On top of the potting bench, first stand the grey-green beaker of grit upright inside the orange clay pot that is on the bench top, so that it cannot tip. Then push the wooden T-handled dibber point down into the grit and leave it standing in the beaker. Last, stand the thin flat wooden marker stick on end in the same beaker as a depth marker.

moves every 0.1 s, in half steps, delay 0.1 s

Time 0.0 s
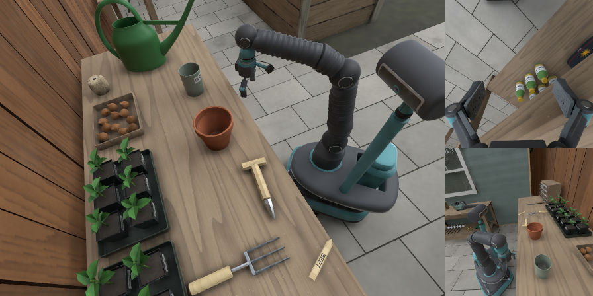C555 R507672443500600500461500408096e594650427

hold
R500496500
R500482500e500482500
R500466500e500464500
R500452500e498454501
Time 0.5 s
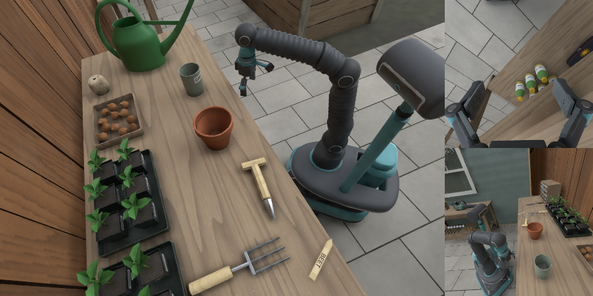C555 R507669443500600500461500408096e594649427

R500444500e494456502
R500448500e496458501
R500458500e500458500
R500462500e502458499
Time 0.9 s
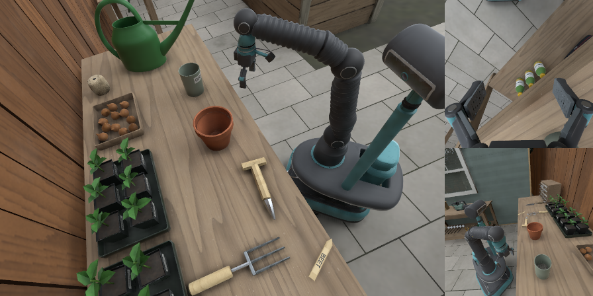C555 R507658443500600500461500408096e593640427

R500460500e502458499
R500464500e504458499
R500476500e506462500
hold
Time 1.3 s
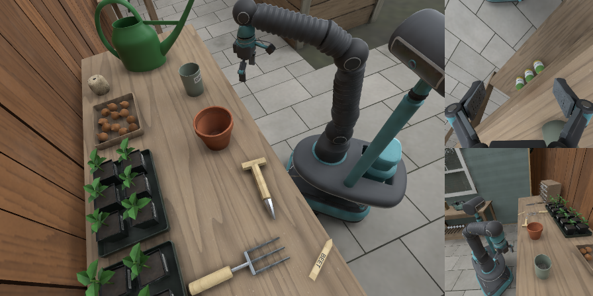C555 R506651443500600500461500408096e594631427

hold
hold
hold
hold
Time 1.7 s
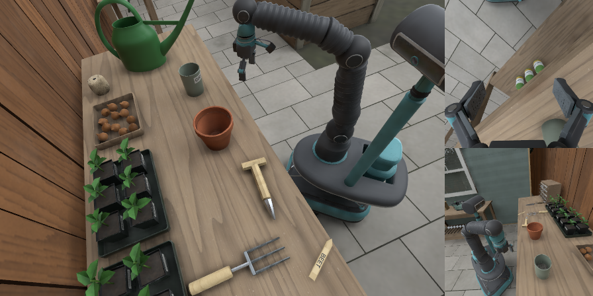C555 R506650443500600500461500408096e594629427

R493494498502498512500
R482490496507494525500
R468484492510490541500
R452484491512488553500
R442480491514488559500
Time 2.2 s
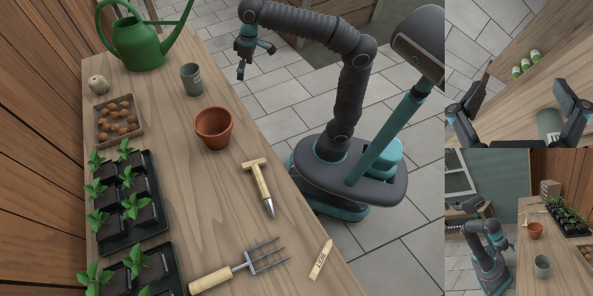C555 R502649442484599504465498406096e600628425

R433478490515486560500
R427474492515486560500
R425472492514486559500
R421472492514488557500
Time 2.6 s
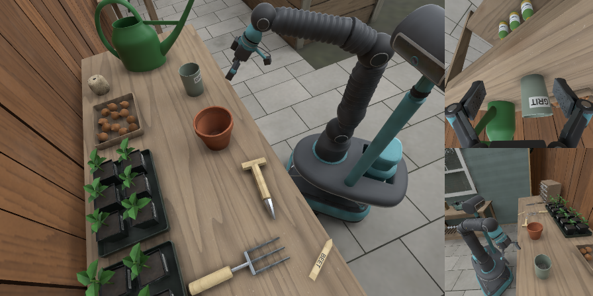C555 R489644440445583510476495403096e612627424

R419472493514488557500
R419472493512488553500
R426476494510490547500
R439482496509492537500
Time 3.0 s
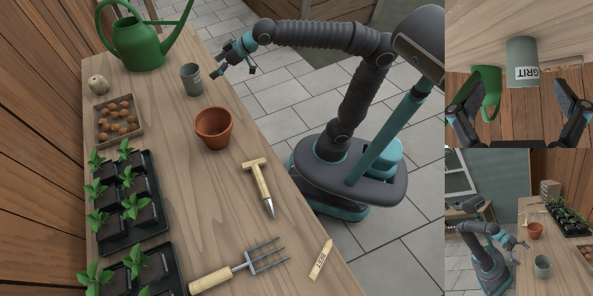C555 R472639438417555511486497401096e614627423

R454488497507494527500
R474492499503496516500
hold
hold
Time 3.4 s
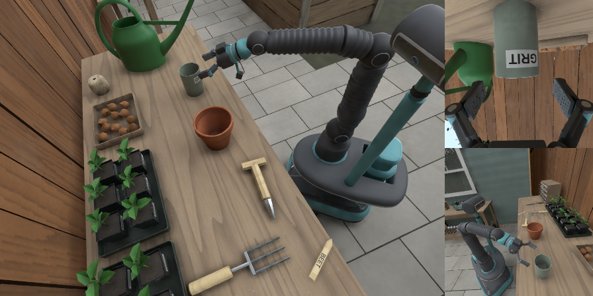C555 R462636438407537509490500400096e611627424

hold
R480502505
R461504510500502500500
R446508510
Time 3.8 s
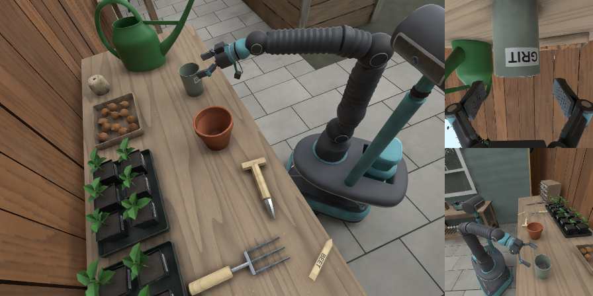C555 R461635438407536509491500400096e610627424

R445506507
R449510505
R459508504
R476504504
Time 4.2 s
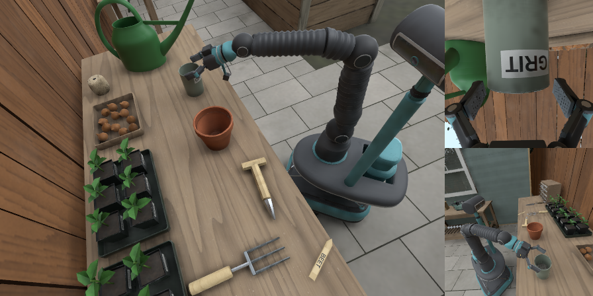C555 R449638440407536509490500401096e599628425

hold
R500498500
R502498499501500502481
hold
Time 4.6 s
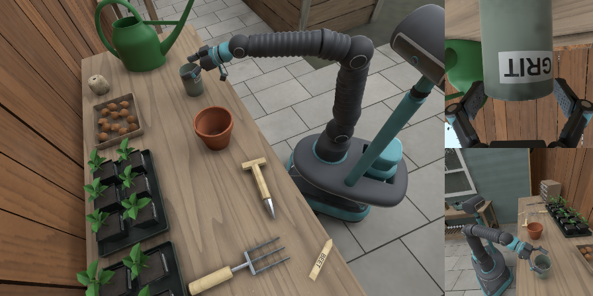C555 R447638440407536509490500401096e596628425

R500500500500500500500
R500500500
hold
hold
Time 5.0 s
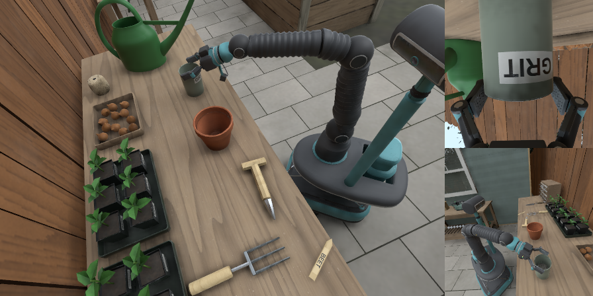C555 R447638440407536510490500401082e596628425

hold
hold
hold
hold
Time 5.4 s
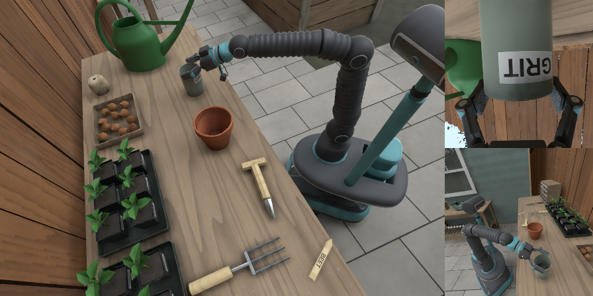C555 R447638440407536510490500401082e596628425

R504474499
R510448492500498500500
R520430467500492500500
R527426439501486502500
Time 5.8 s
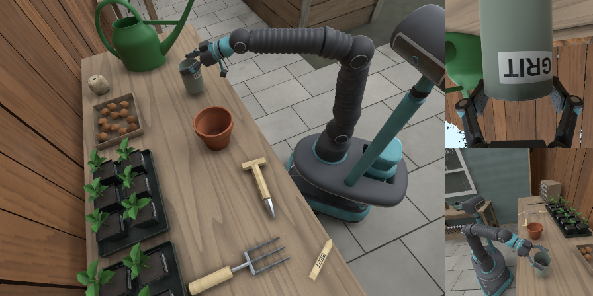C555 R448631439407536508491500400082e596628425

R534428416501480502500
R536438404499476503500
R538442398499474503500
R539442395499474503500
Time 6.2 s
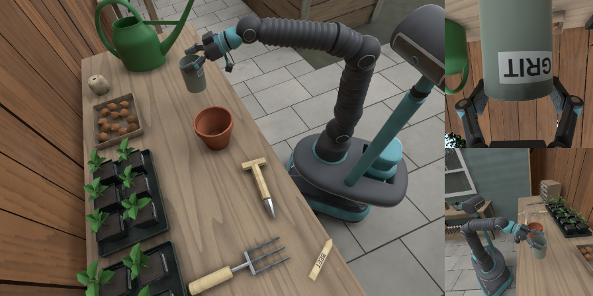C555 R455617421406535495505500400082e600628424

R539446393501472502500
R538454391501472502500
R539464389499472503500
R542474385499472503500
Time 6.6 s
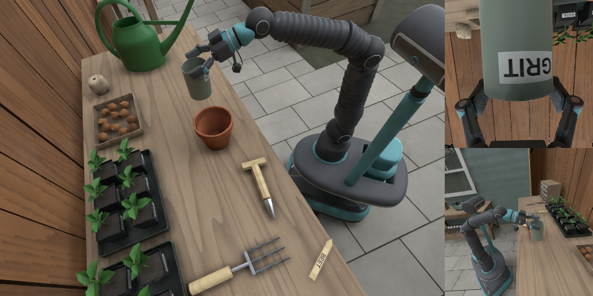C555 R463607398409534477524500403082e603627423

R543490387500470500500
R539504393500472500500
R530514415499478503500
R522516443499484503500
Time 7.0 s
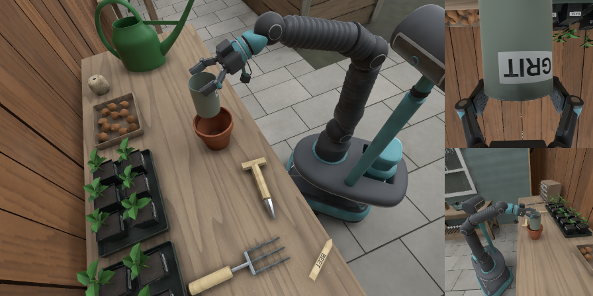C555 R471605376414533460542500409082e605627422

R512512473
hold
hold
hold
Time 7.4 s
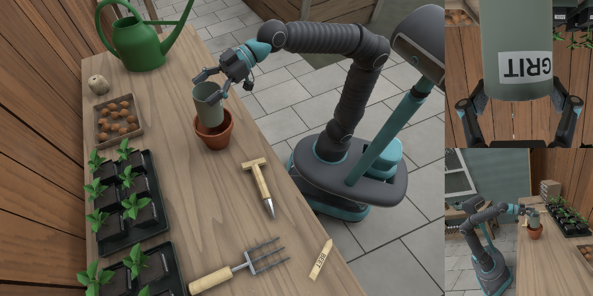C555 R474607370416532456547500412082e607627422

R500500500
hold
hold
R501522502
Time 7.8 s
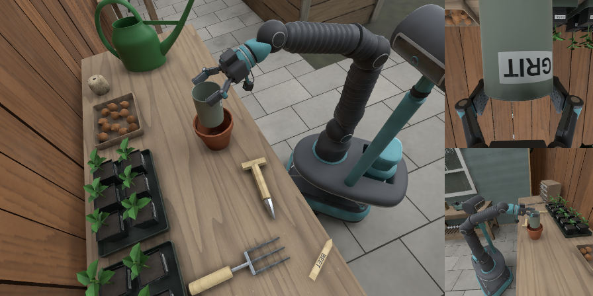C555 R473607370416532456547500412082e607627422

R503546501
R503562501
R503564501
R501564502
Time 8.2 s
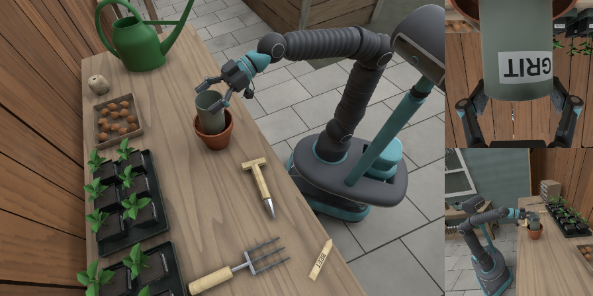C555 R474617370416532456547500412082e610627423

R501562502
R503556501
R502550499
R500538500
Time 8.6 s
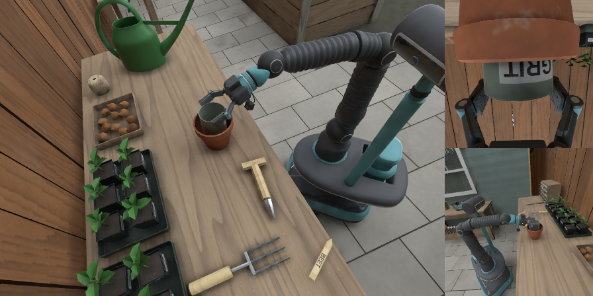C555 R474629370416532456547500412082e614627424

R500524500
R501510502
hold
hold
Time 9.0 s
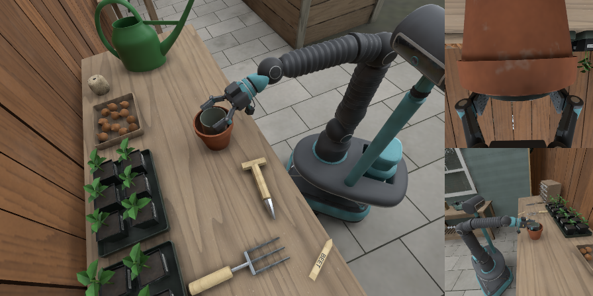C555 R474634370416532456547500412082e614627424

R500502500
R500504500
hold
hold
R500506500499500498514
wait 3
R500502500500500500500
hold
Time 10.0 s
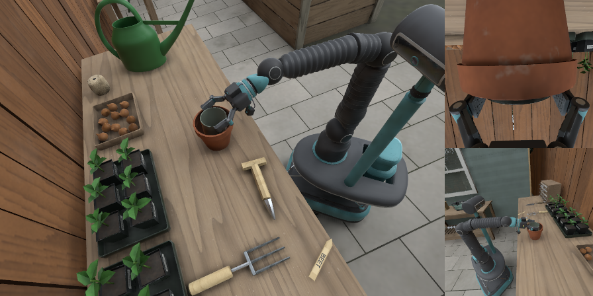C555 R474635370416532456547500412090e614627424

R500498500
hold
hold
hold
R518484509502498499500
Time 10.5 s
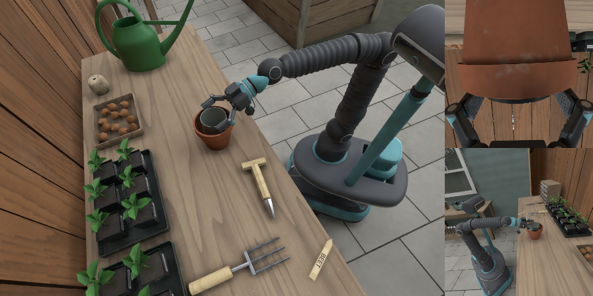C555 R474635370416532456547500412096e614627424

R538468512504494499493
R553460494517480494500
R552466467530462487482
R550472449539450484500
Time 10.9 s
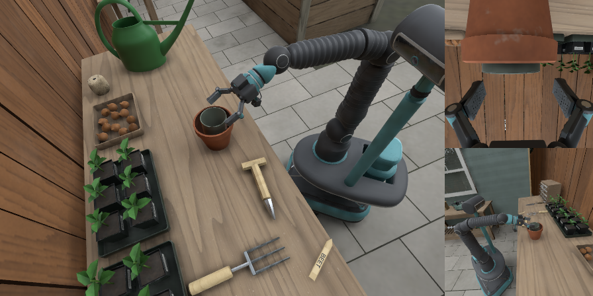C555 R482629370422539451555506417094e618627425

R546478439543444483477
R544486433545444482500
R543490436545444482489
R544504438545442482500
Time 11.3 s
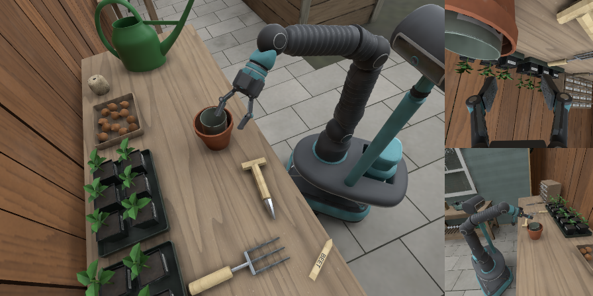C555 R492624357449563442583518448064e606627421

R544518438545442482496
R542536439545444482500
R541552441544444480500
R540570444543446478500
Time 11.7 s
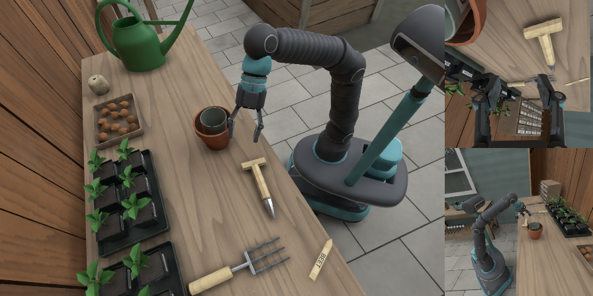C555 R501629345481586452598517491056e586631411

R536582447541450479500
R528576460533462484500
R519558474521474488500
R511530490511486494500
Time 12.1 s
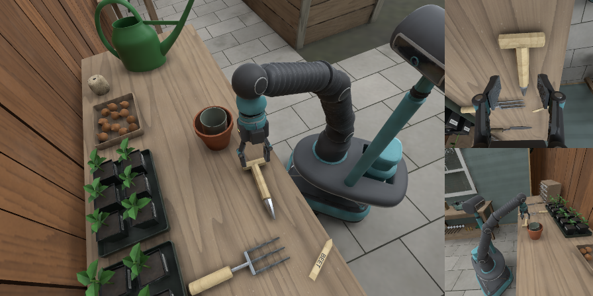C555 R507644336504596474597503524056e574638398

hold
hold
hold
R501518496500502500495
R502536493500504500490
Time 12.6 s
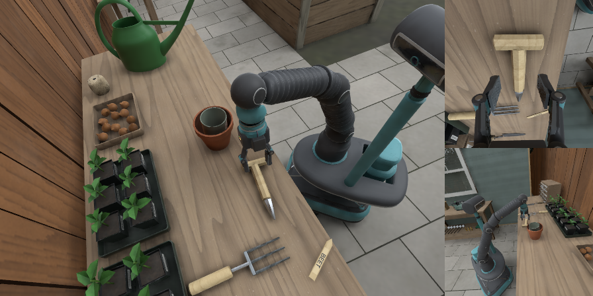C555 R508646335507597477596500528056e573639396

R503548490500506500500
R503552490
R502548493500502500500
R501536497
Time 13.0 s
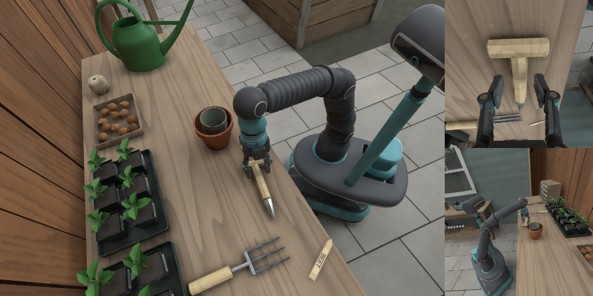C555 R508656333506597477597500525046e577636398

R502520499
R502506499
hold
R500500500500500500466
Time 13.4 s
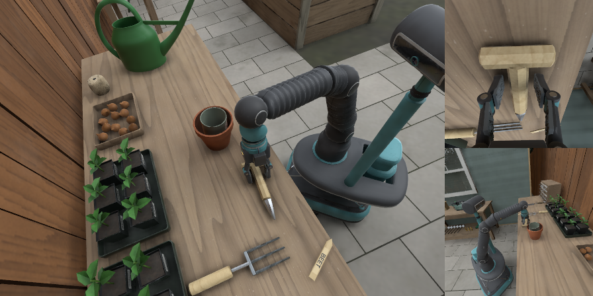C555 R509661332506597477597500525046e579635400

hold
hold
hold
hold
hold
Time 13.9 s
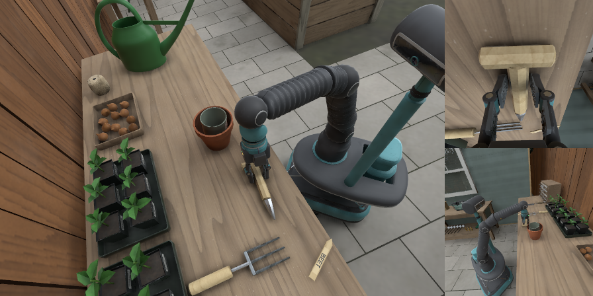C555 R509661332506597477597500525035e579635400

hold
hold
R504474505
R503450509499498504500
R486430515501490521500
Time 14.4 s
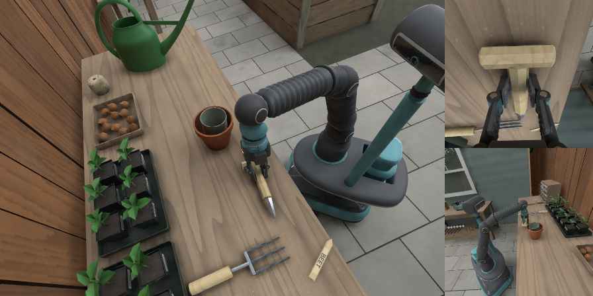C555 R509658333506597477597500525027e579635399

R467422520503480537500
R451422524507472549500
R444424526511468555500
R440424529514466559500
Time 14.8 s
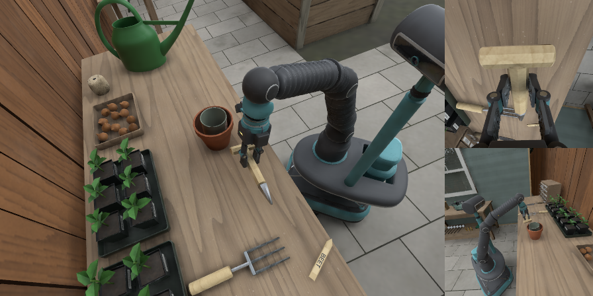C555 R502642337483596479588525540027e578636399

R444416533519466559500
R447408536523470560500
R452404538527472558500
R458402544533474556500
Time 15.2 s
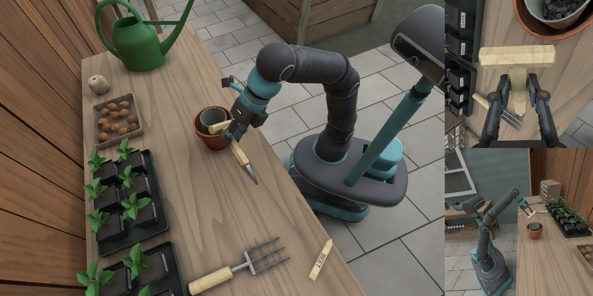C555 R490624344449585484560548564027e580635399

R460404550538476554500
R465408552542478553500
R468414554547482549500
R472426552552484545500
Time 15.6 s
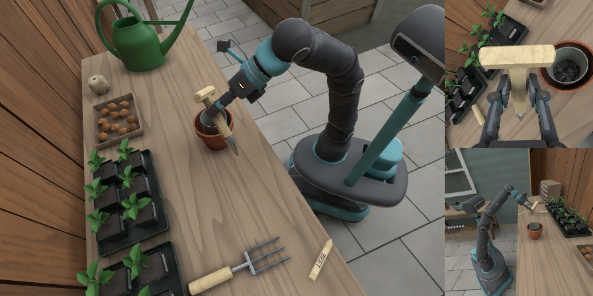C555 R482605355423563494529543585027e583634401

R471442550554486540500
R475462549557486535500
R476486540556488527500
R481504530547490519500
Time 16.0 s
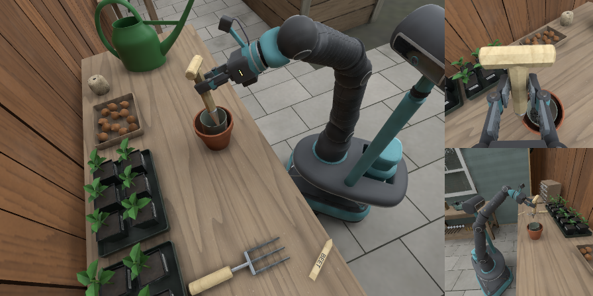C555 R477595364410543505513516598027e589631406

R488514519534492511500
R495512510517496505500
hold
hold
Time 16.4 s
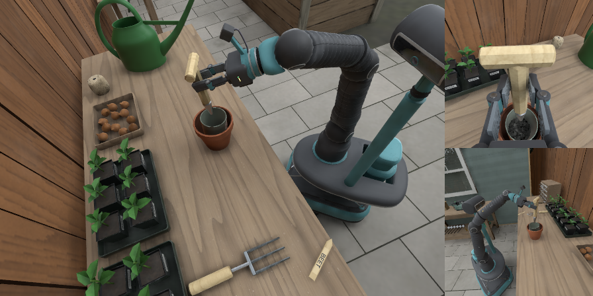C555 R474596368406532509507492599027e595629411

hold
R497522499501500497500
R497544497503500497500
R494560496505500496500
R496566495504502494500
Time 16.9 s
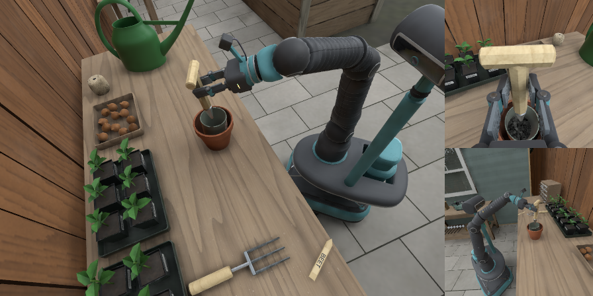C555 R474601368406533510507491599027e596629412

R496570495504502494500
R496566495504500494500
R497554499
R499544498501500497500
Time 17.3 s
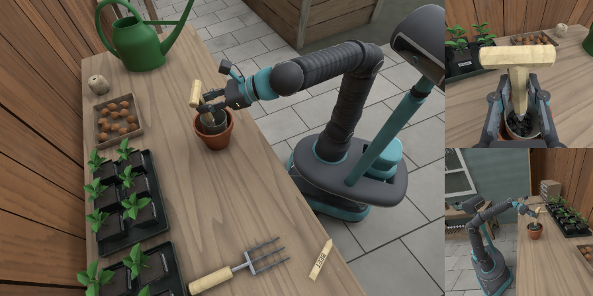C555 R473616367408536511507487599027e599628414

R500536500
R499532498
R501528502
R502524499
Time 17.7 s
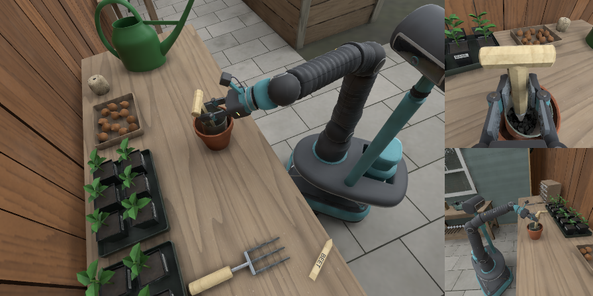C555 R473624367408537512507486599027e601628415

R500514500
hold
hold
R500500500500500500500
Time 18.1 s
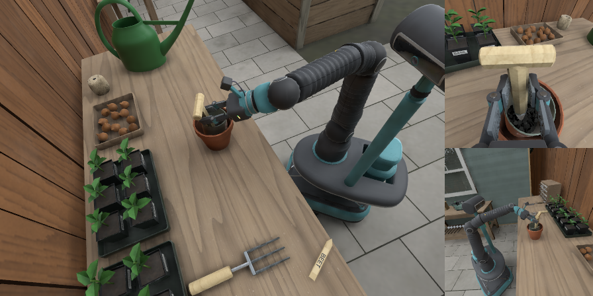C555 R473627367408537512507486599027e602628416

hold
R500500500500500500515
hold
hold
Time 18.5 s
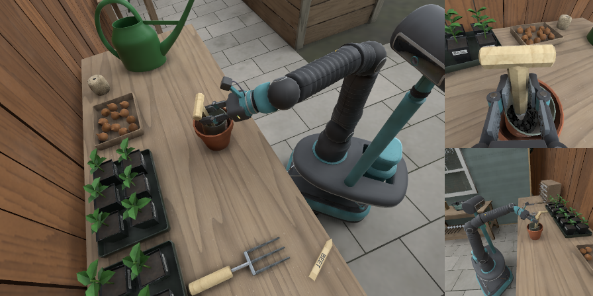C555 R473627367408537512507486599027e602628416

hold
hold
hold
hold
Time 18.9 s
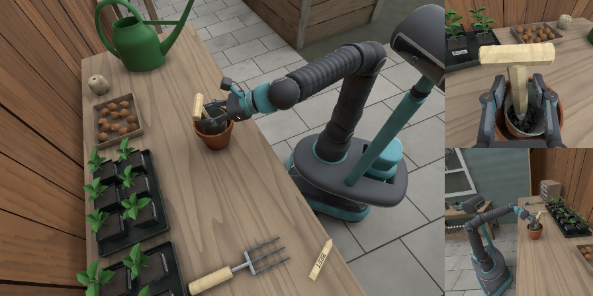C555 R473627367408537512507486599042e602628416

hold
hold
hold
hold
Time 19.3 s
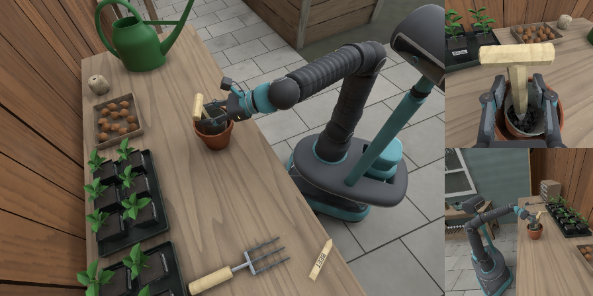C555 R473627367408537512507486599042e602628416

R525490498
R550482491
R570484469501494496500
R570502441500486489500
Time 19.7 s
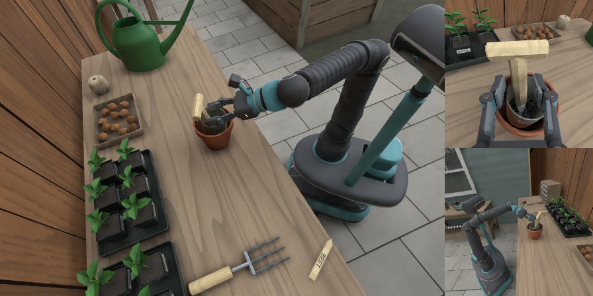C555 R480624365408537511507486599042e604627417

R563520414501478485500
R552538395503472480497
R549548387503468478500
R553548386503466478496
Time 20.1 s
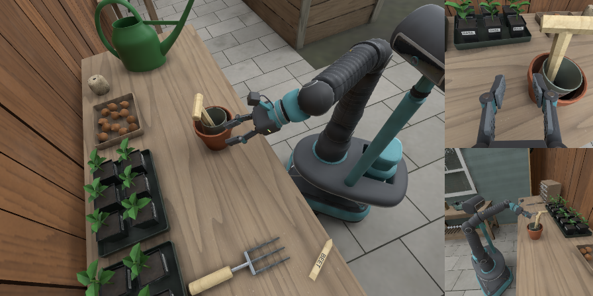C555 R492629346412548497489485598042e606627417

R559544390501466478500
R563542391501466478496
R571540394502466480500
R576540397502464482500
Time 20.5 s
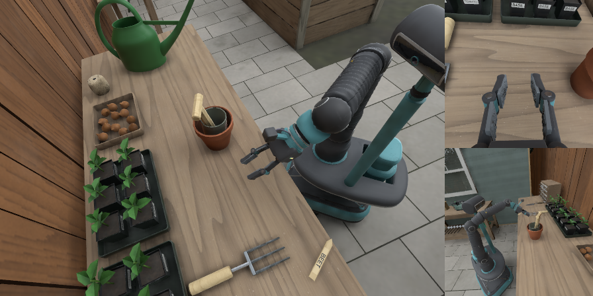C555 R505638324423560479464487592037e604628412

R582536401502464482500
R585534404502464480500
R591532409500464483500
R593532414500466483497
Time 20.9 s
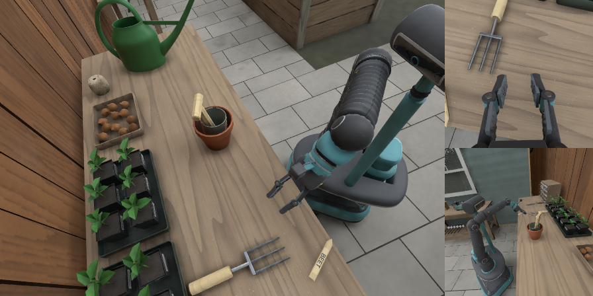C555 R520645306436569465444490582037e603629408

R593528421501466485497
R587524429501468485500
R576520444500474487497
R559516458499480490500
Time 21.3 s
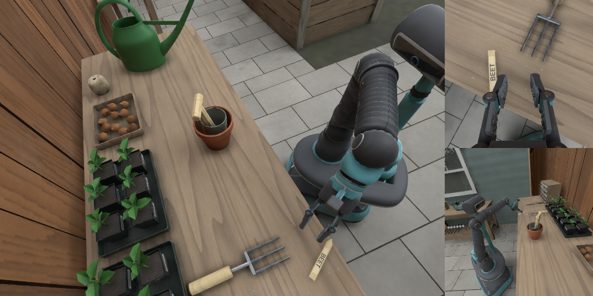C555 R541651287456575451424497565034e603629403

R534508477500488494500
R512502492
hold
hold
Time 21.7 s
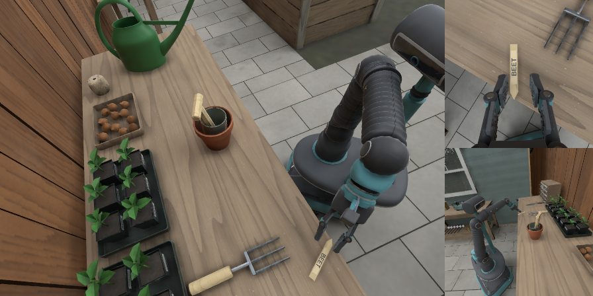C555 R547653283462577449420500559034e603630401

hold
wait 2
R511520500498500501496
R522540501498502501495
R519544500500502500500
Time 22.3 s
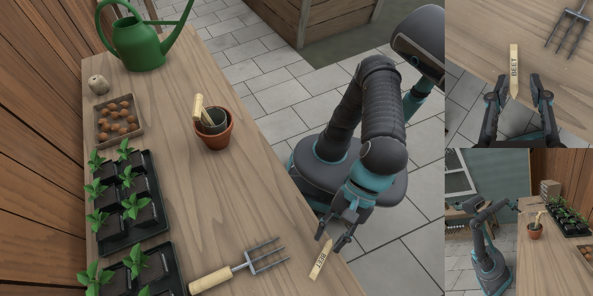C555 R548654283462577448420500560034e604630401

R508534497
R501520497
hold
hold
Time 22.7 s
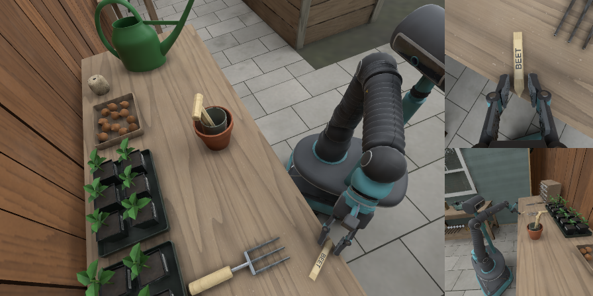C555 R550661283461576448420500560029e605629403

R500502500500500500484
hold
hold
hold
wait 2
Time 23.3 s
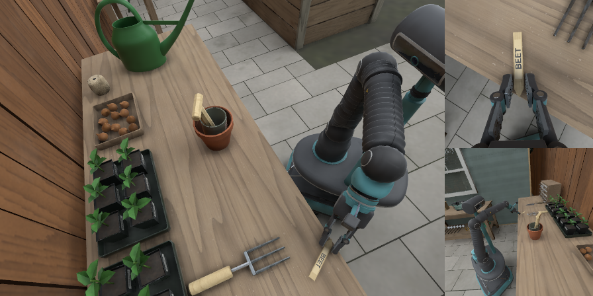C555 R550661283461576448420500560016e605629403

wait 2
R487482505
R472460512499504498500
R454438525493516492500
R444428533485530486500
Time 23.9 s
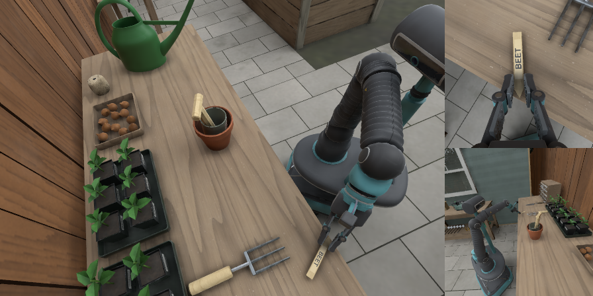C555 R547657284461576449421501561016e604629403

R439428538476544481500
R441434542470554476500
R441436544468558475500
R445436547466558476500
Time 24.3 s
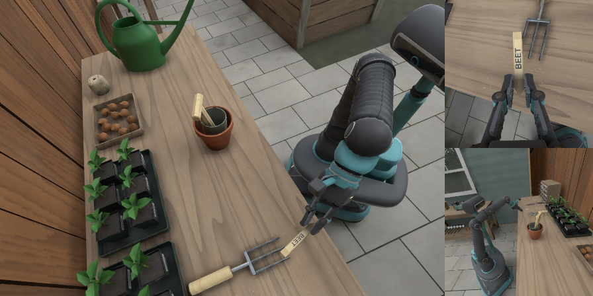C555 R535643292456574449443521579016e602629403

R448438550466556476500
R451438553464556477500
R452438555464556477500
R454440556464556477500
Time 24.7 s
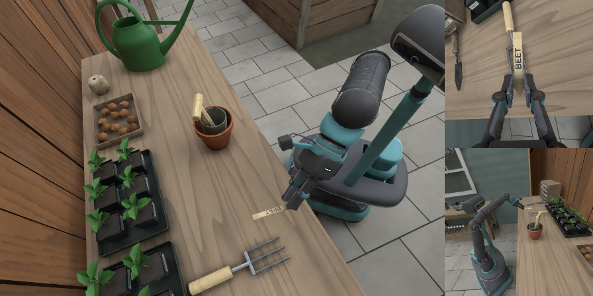C555 R524630302449570450485550585016e601629405

R457442560462554477500
R461442563460554478500
R463442564459554479500
R465446563459554479500
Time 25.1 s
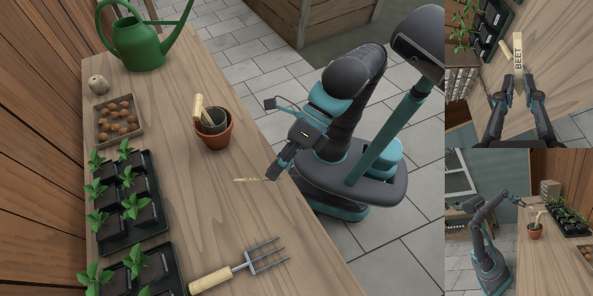C555 R515617315441566453526570566016e600629407

R466452567457552479500
R466456567457552481500
R469460568455550482500
R471464568455550482500
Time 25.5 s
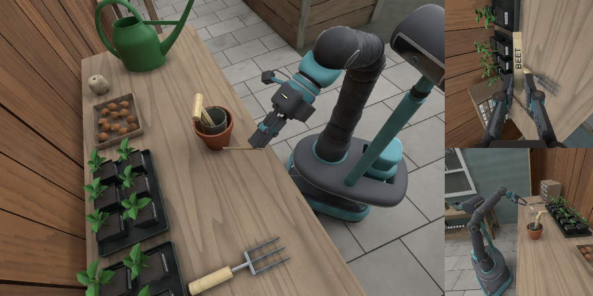C555 R508607329434561457556579526016e599629410

R473468569454550482500
R473474567454550482500
R473480569452550485500
R473486567450548486500
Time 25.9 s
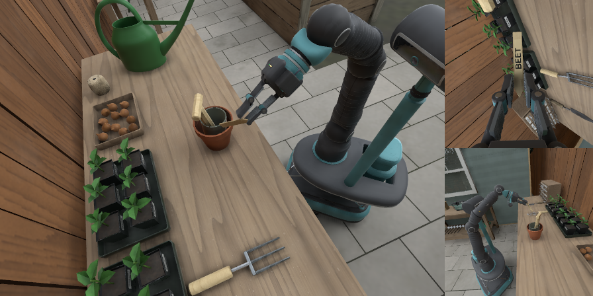C555 R502600343427557463567571478016e601628414

R475494566449548486500
R475500568449548486500
R475510566449546488500
R475518568447544489500
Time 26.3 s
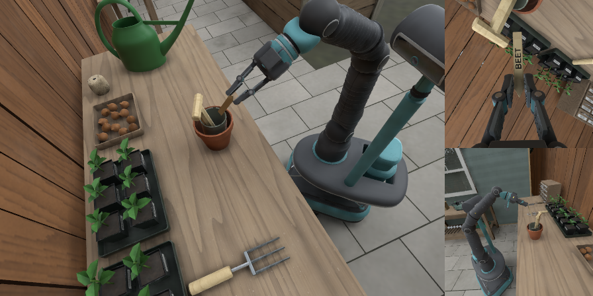C555 R496599357420552469557547433016e605627419

R476530566448542491500
R480538562451540492500
R486540550460532495500
R491534535471522495500
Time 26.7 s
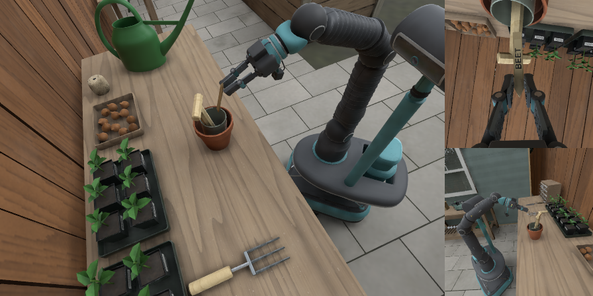C555 R491604371415547476534513407016e613627424

R496520518484512497500
hold
hold
R500498500
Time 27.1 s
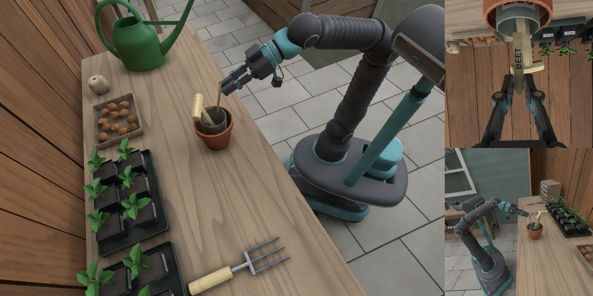C555 R490609376414545478524499403016e617627426

hold
hold
hold
hold
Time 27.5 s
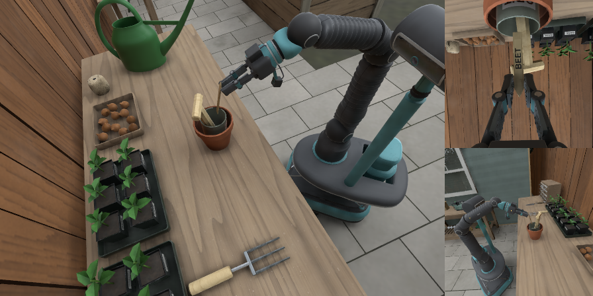C555 R490609376414545478524500403016e617627426

hold
hold
R500524500
R500550500
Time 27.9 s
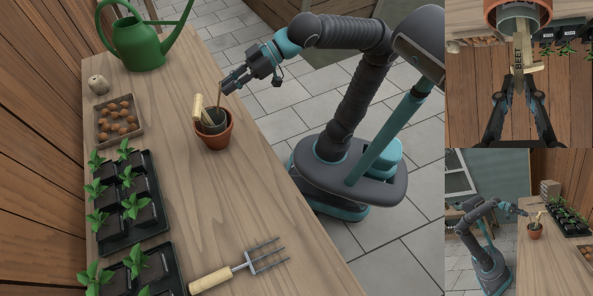C555 R490609376414545478524500403016e617627426

R500566500
R502568499
R499568498
R500562500
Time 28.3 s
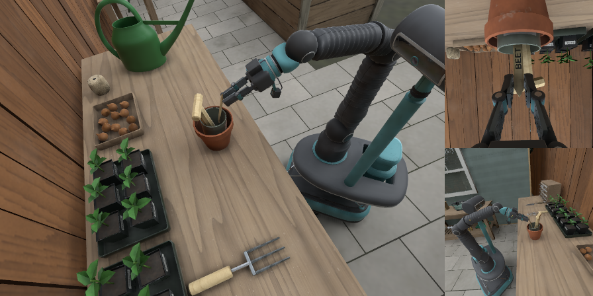C555 R490621376413545478524500403016e622628428

R499548498
R500532500
R500516500
hold
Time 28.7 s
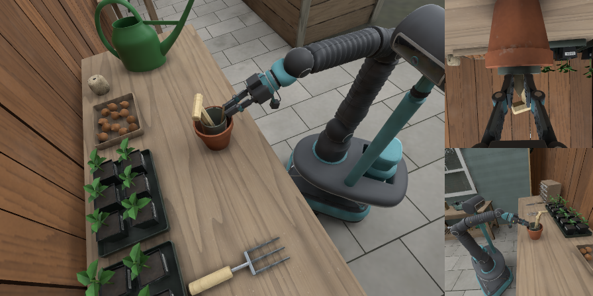C555 R490632375414545478524500403016e624628429

R500500500
hold
hold
R500500500
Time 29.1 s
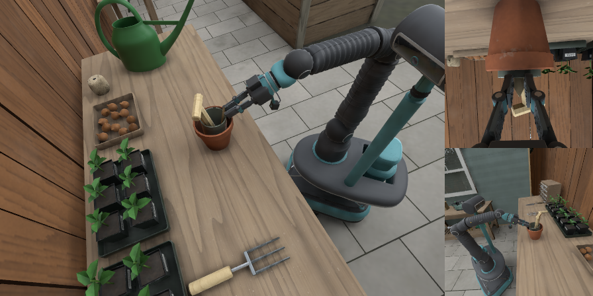C555 R490632375414545478524500403016e624628429

hold
hold
R500500500500500500510
R500500500500500500507
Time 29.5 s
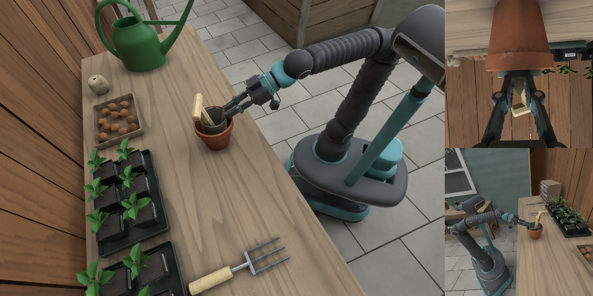C555 R490632375414545478524500403016e624628429

hold
hold
hold
hold
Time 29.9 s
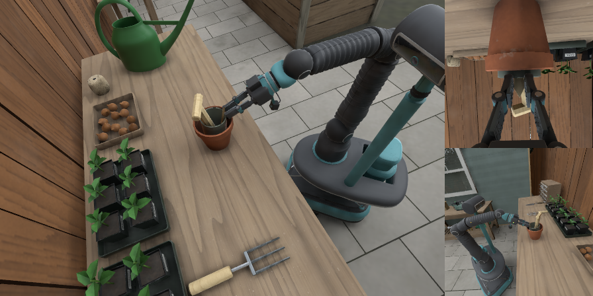C555 R490632375414545478524500403020e624628429

R503498501
R519490506
R540480511500500500508
R561468517
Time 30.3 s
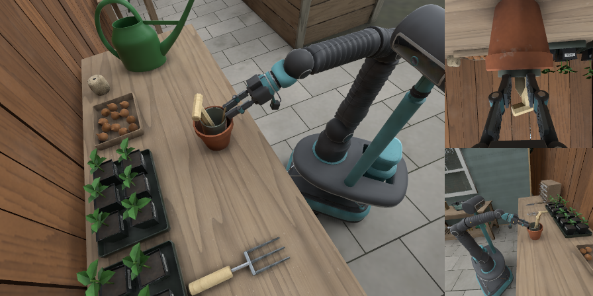C555 R491632376414545478524500403023e625628430

R573464521500500500534
R582464528
R583470532500500500540
R569476527502500499535
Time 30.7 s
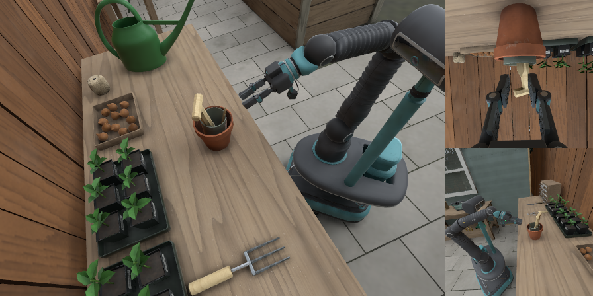C555 R506625380413545478524500403035e636631436

R547484519
R522492509
hold
hold
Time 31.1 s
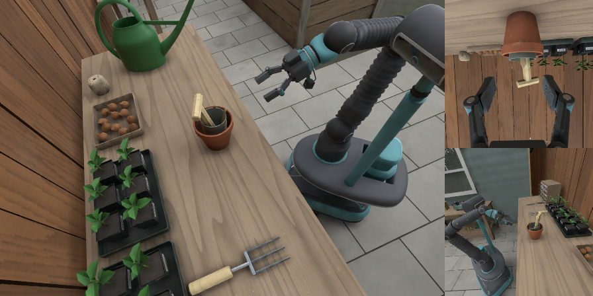C555 R516621384413545479524500403070e643633442

R500500500
hold
hold
hold
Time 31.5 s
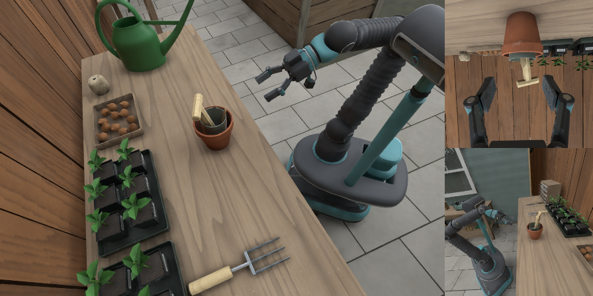C555 R517621384414545479524500403070e643633442

hold
hold
hold
hold
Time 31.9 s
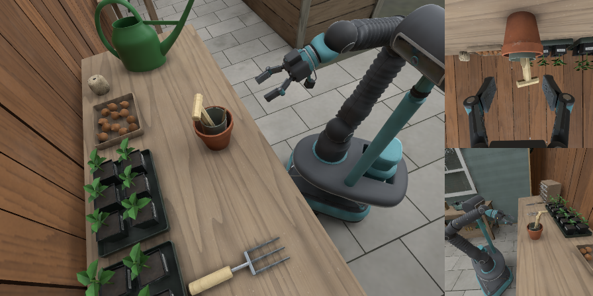C555 R517621384414545479524500403070e643633442

hold
hold
hold
hold
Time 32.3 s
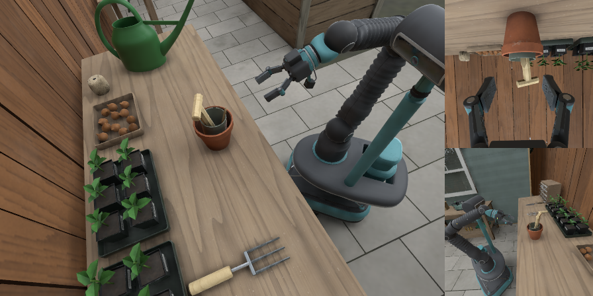C555 R517621384414545479524500403070e643633442

hold
hold
hold
hold
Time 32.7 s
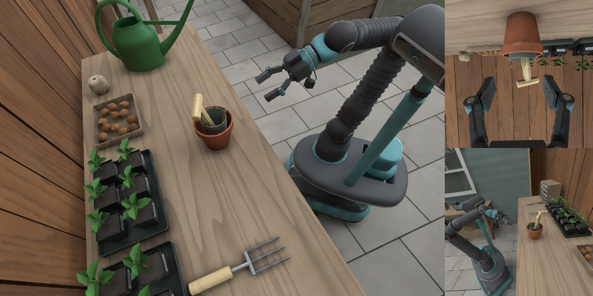C555 R517621384414545479524500403070e643633442

hold
hold
hold
hold
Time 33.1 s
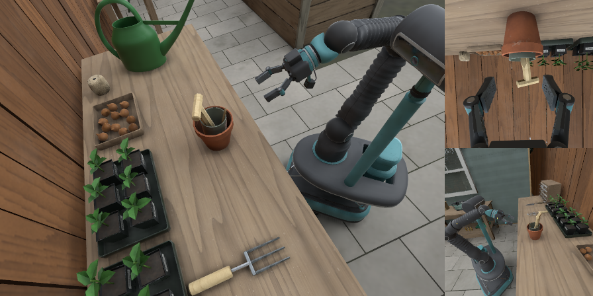C555 R517621384414545479524500403070e643633442

hold
hold
hold
hold
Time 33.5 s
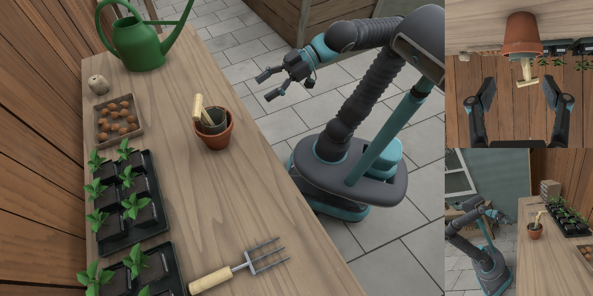C555 R517621384414545479524500403070e643633442

hold
hold
hold
hold
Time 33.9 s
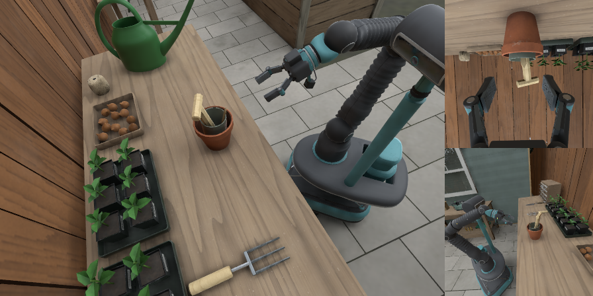C555 R517621384414545479524500403070e643633442

done
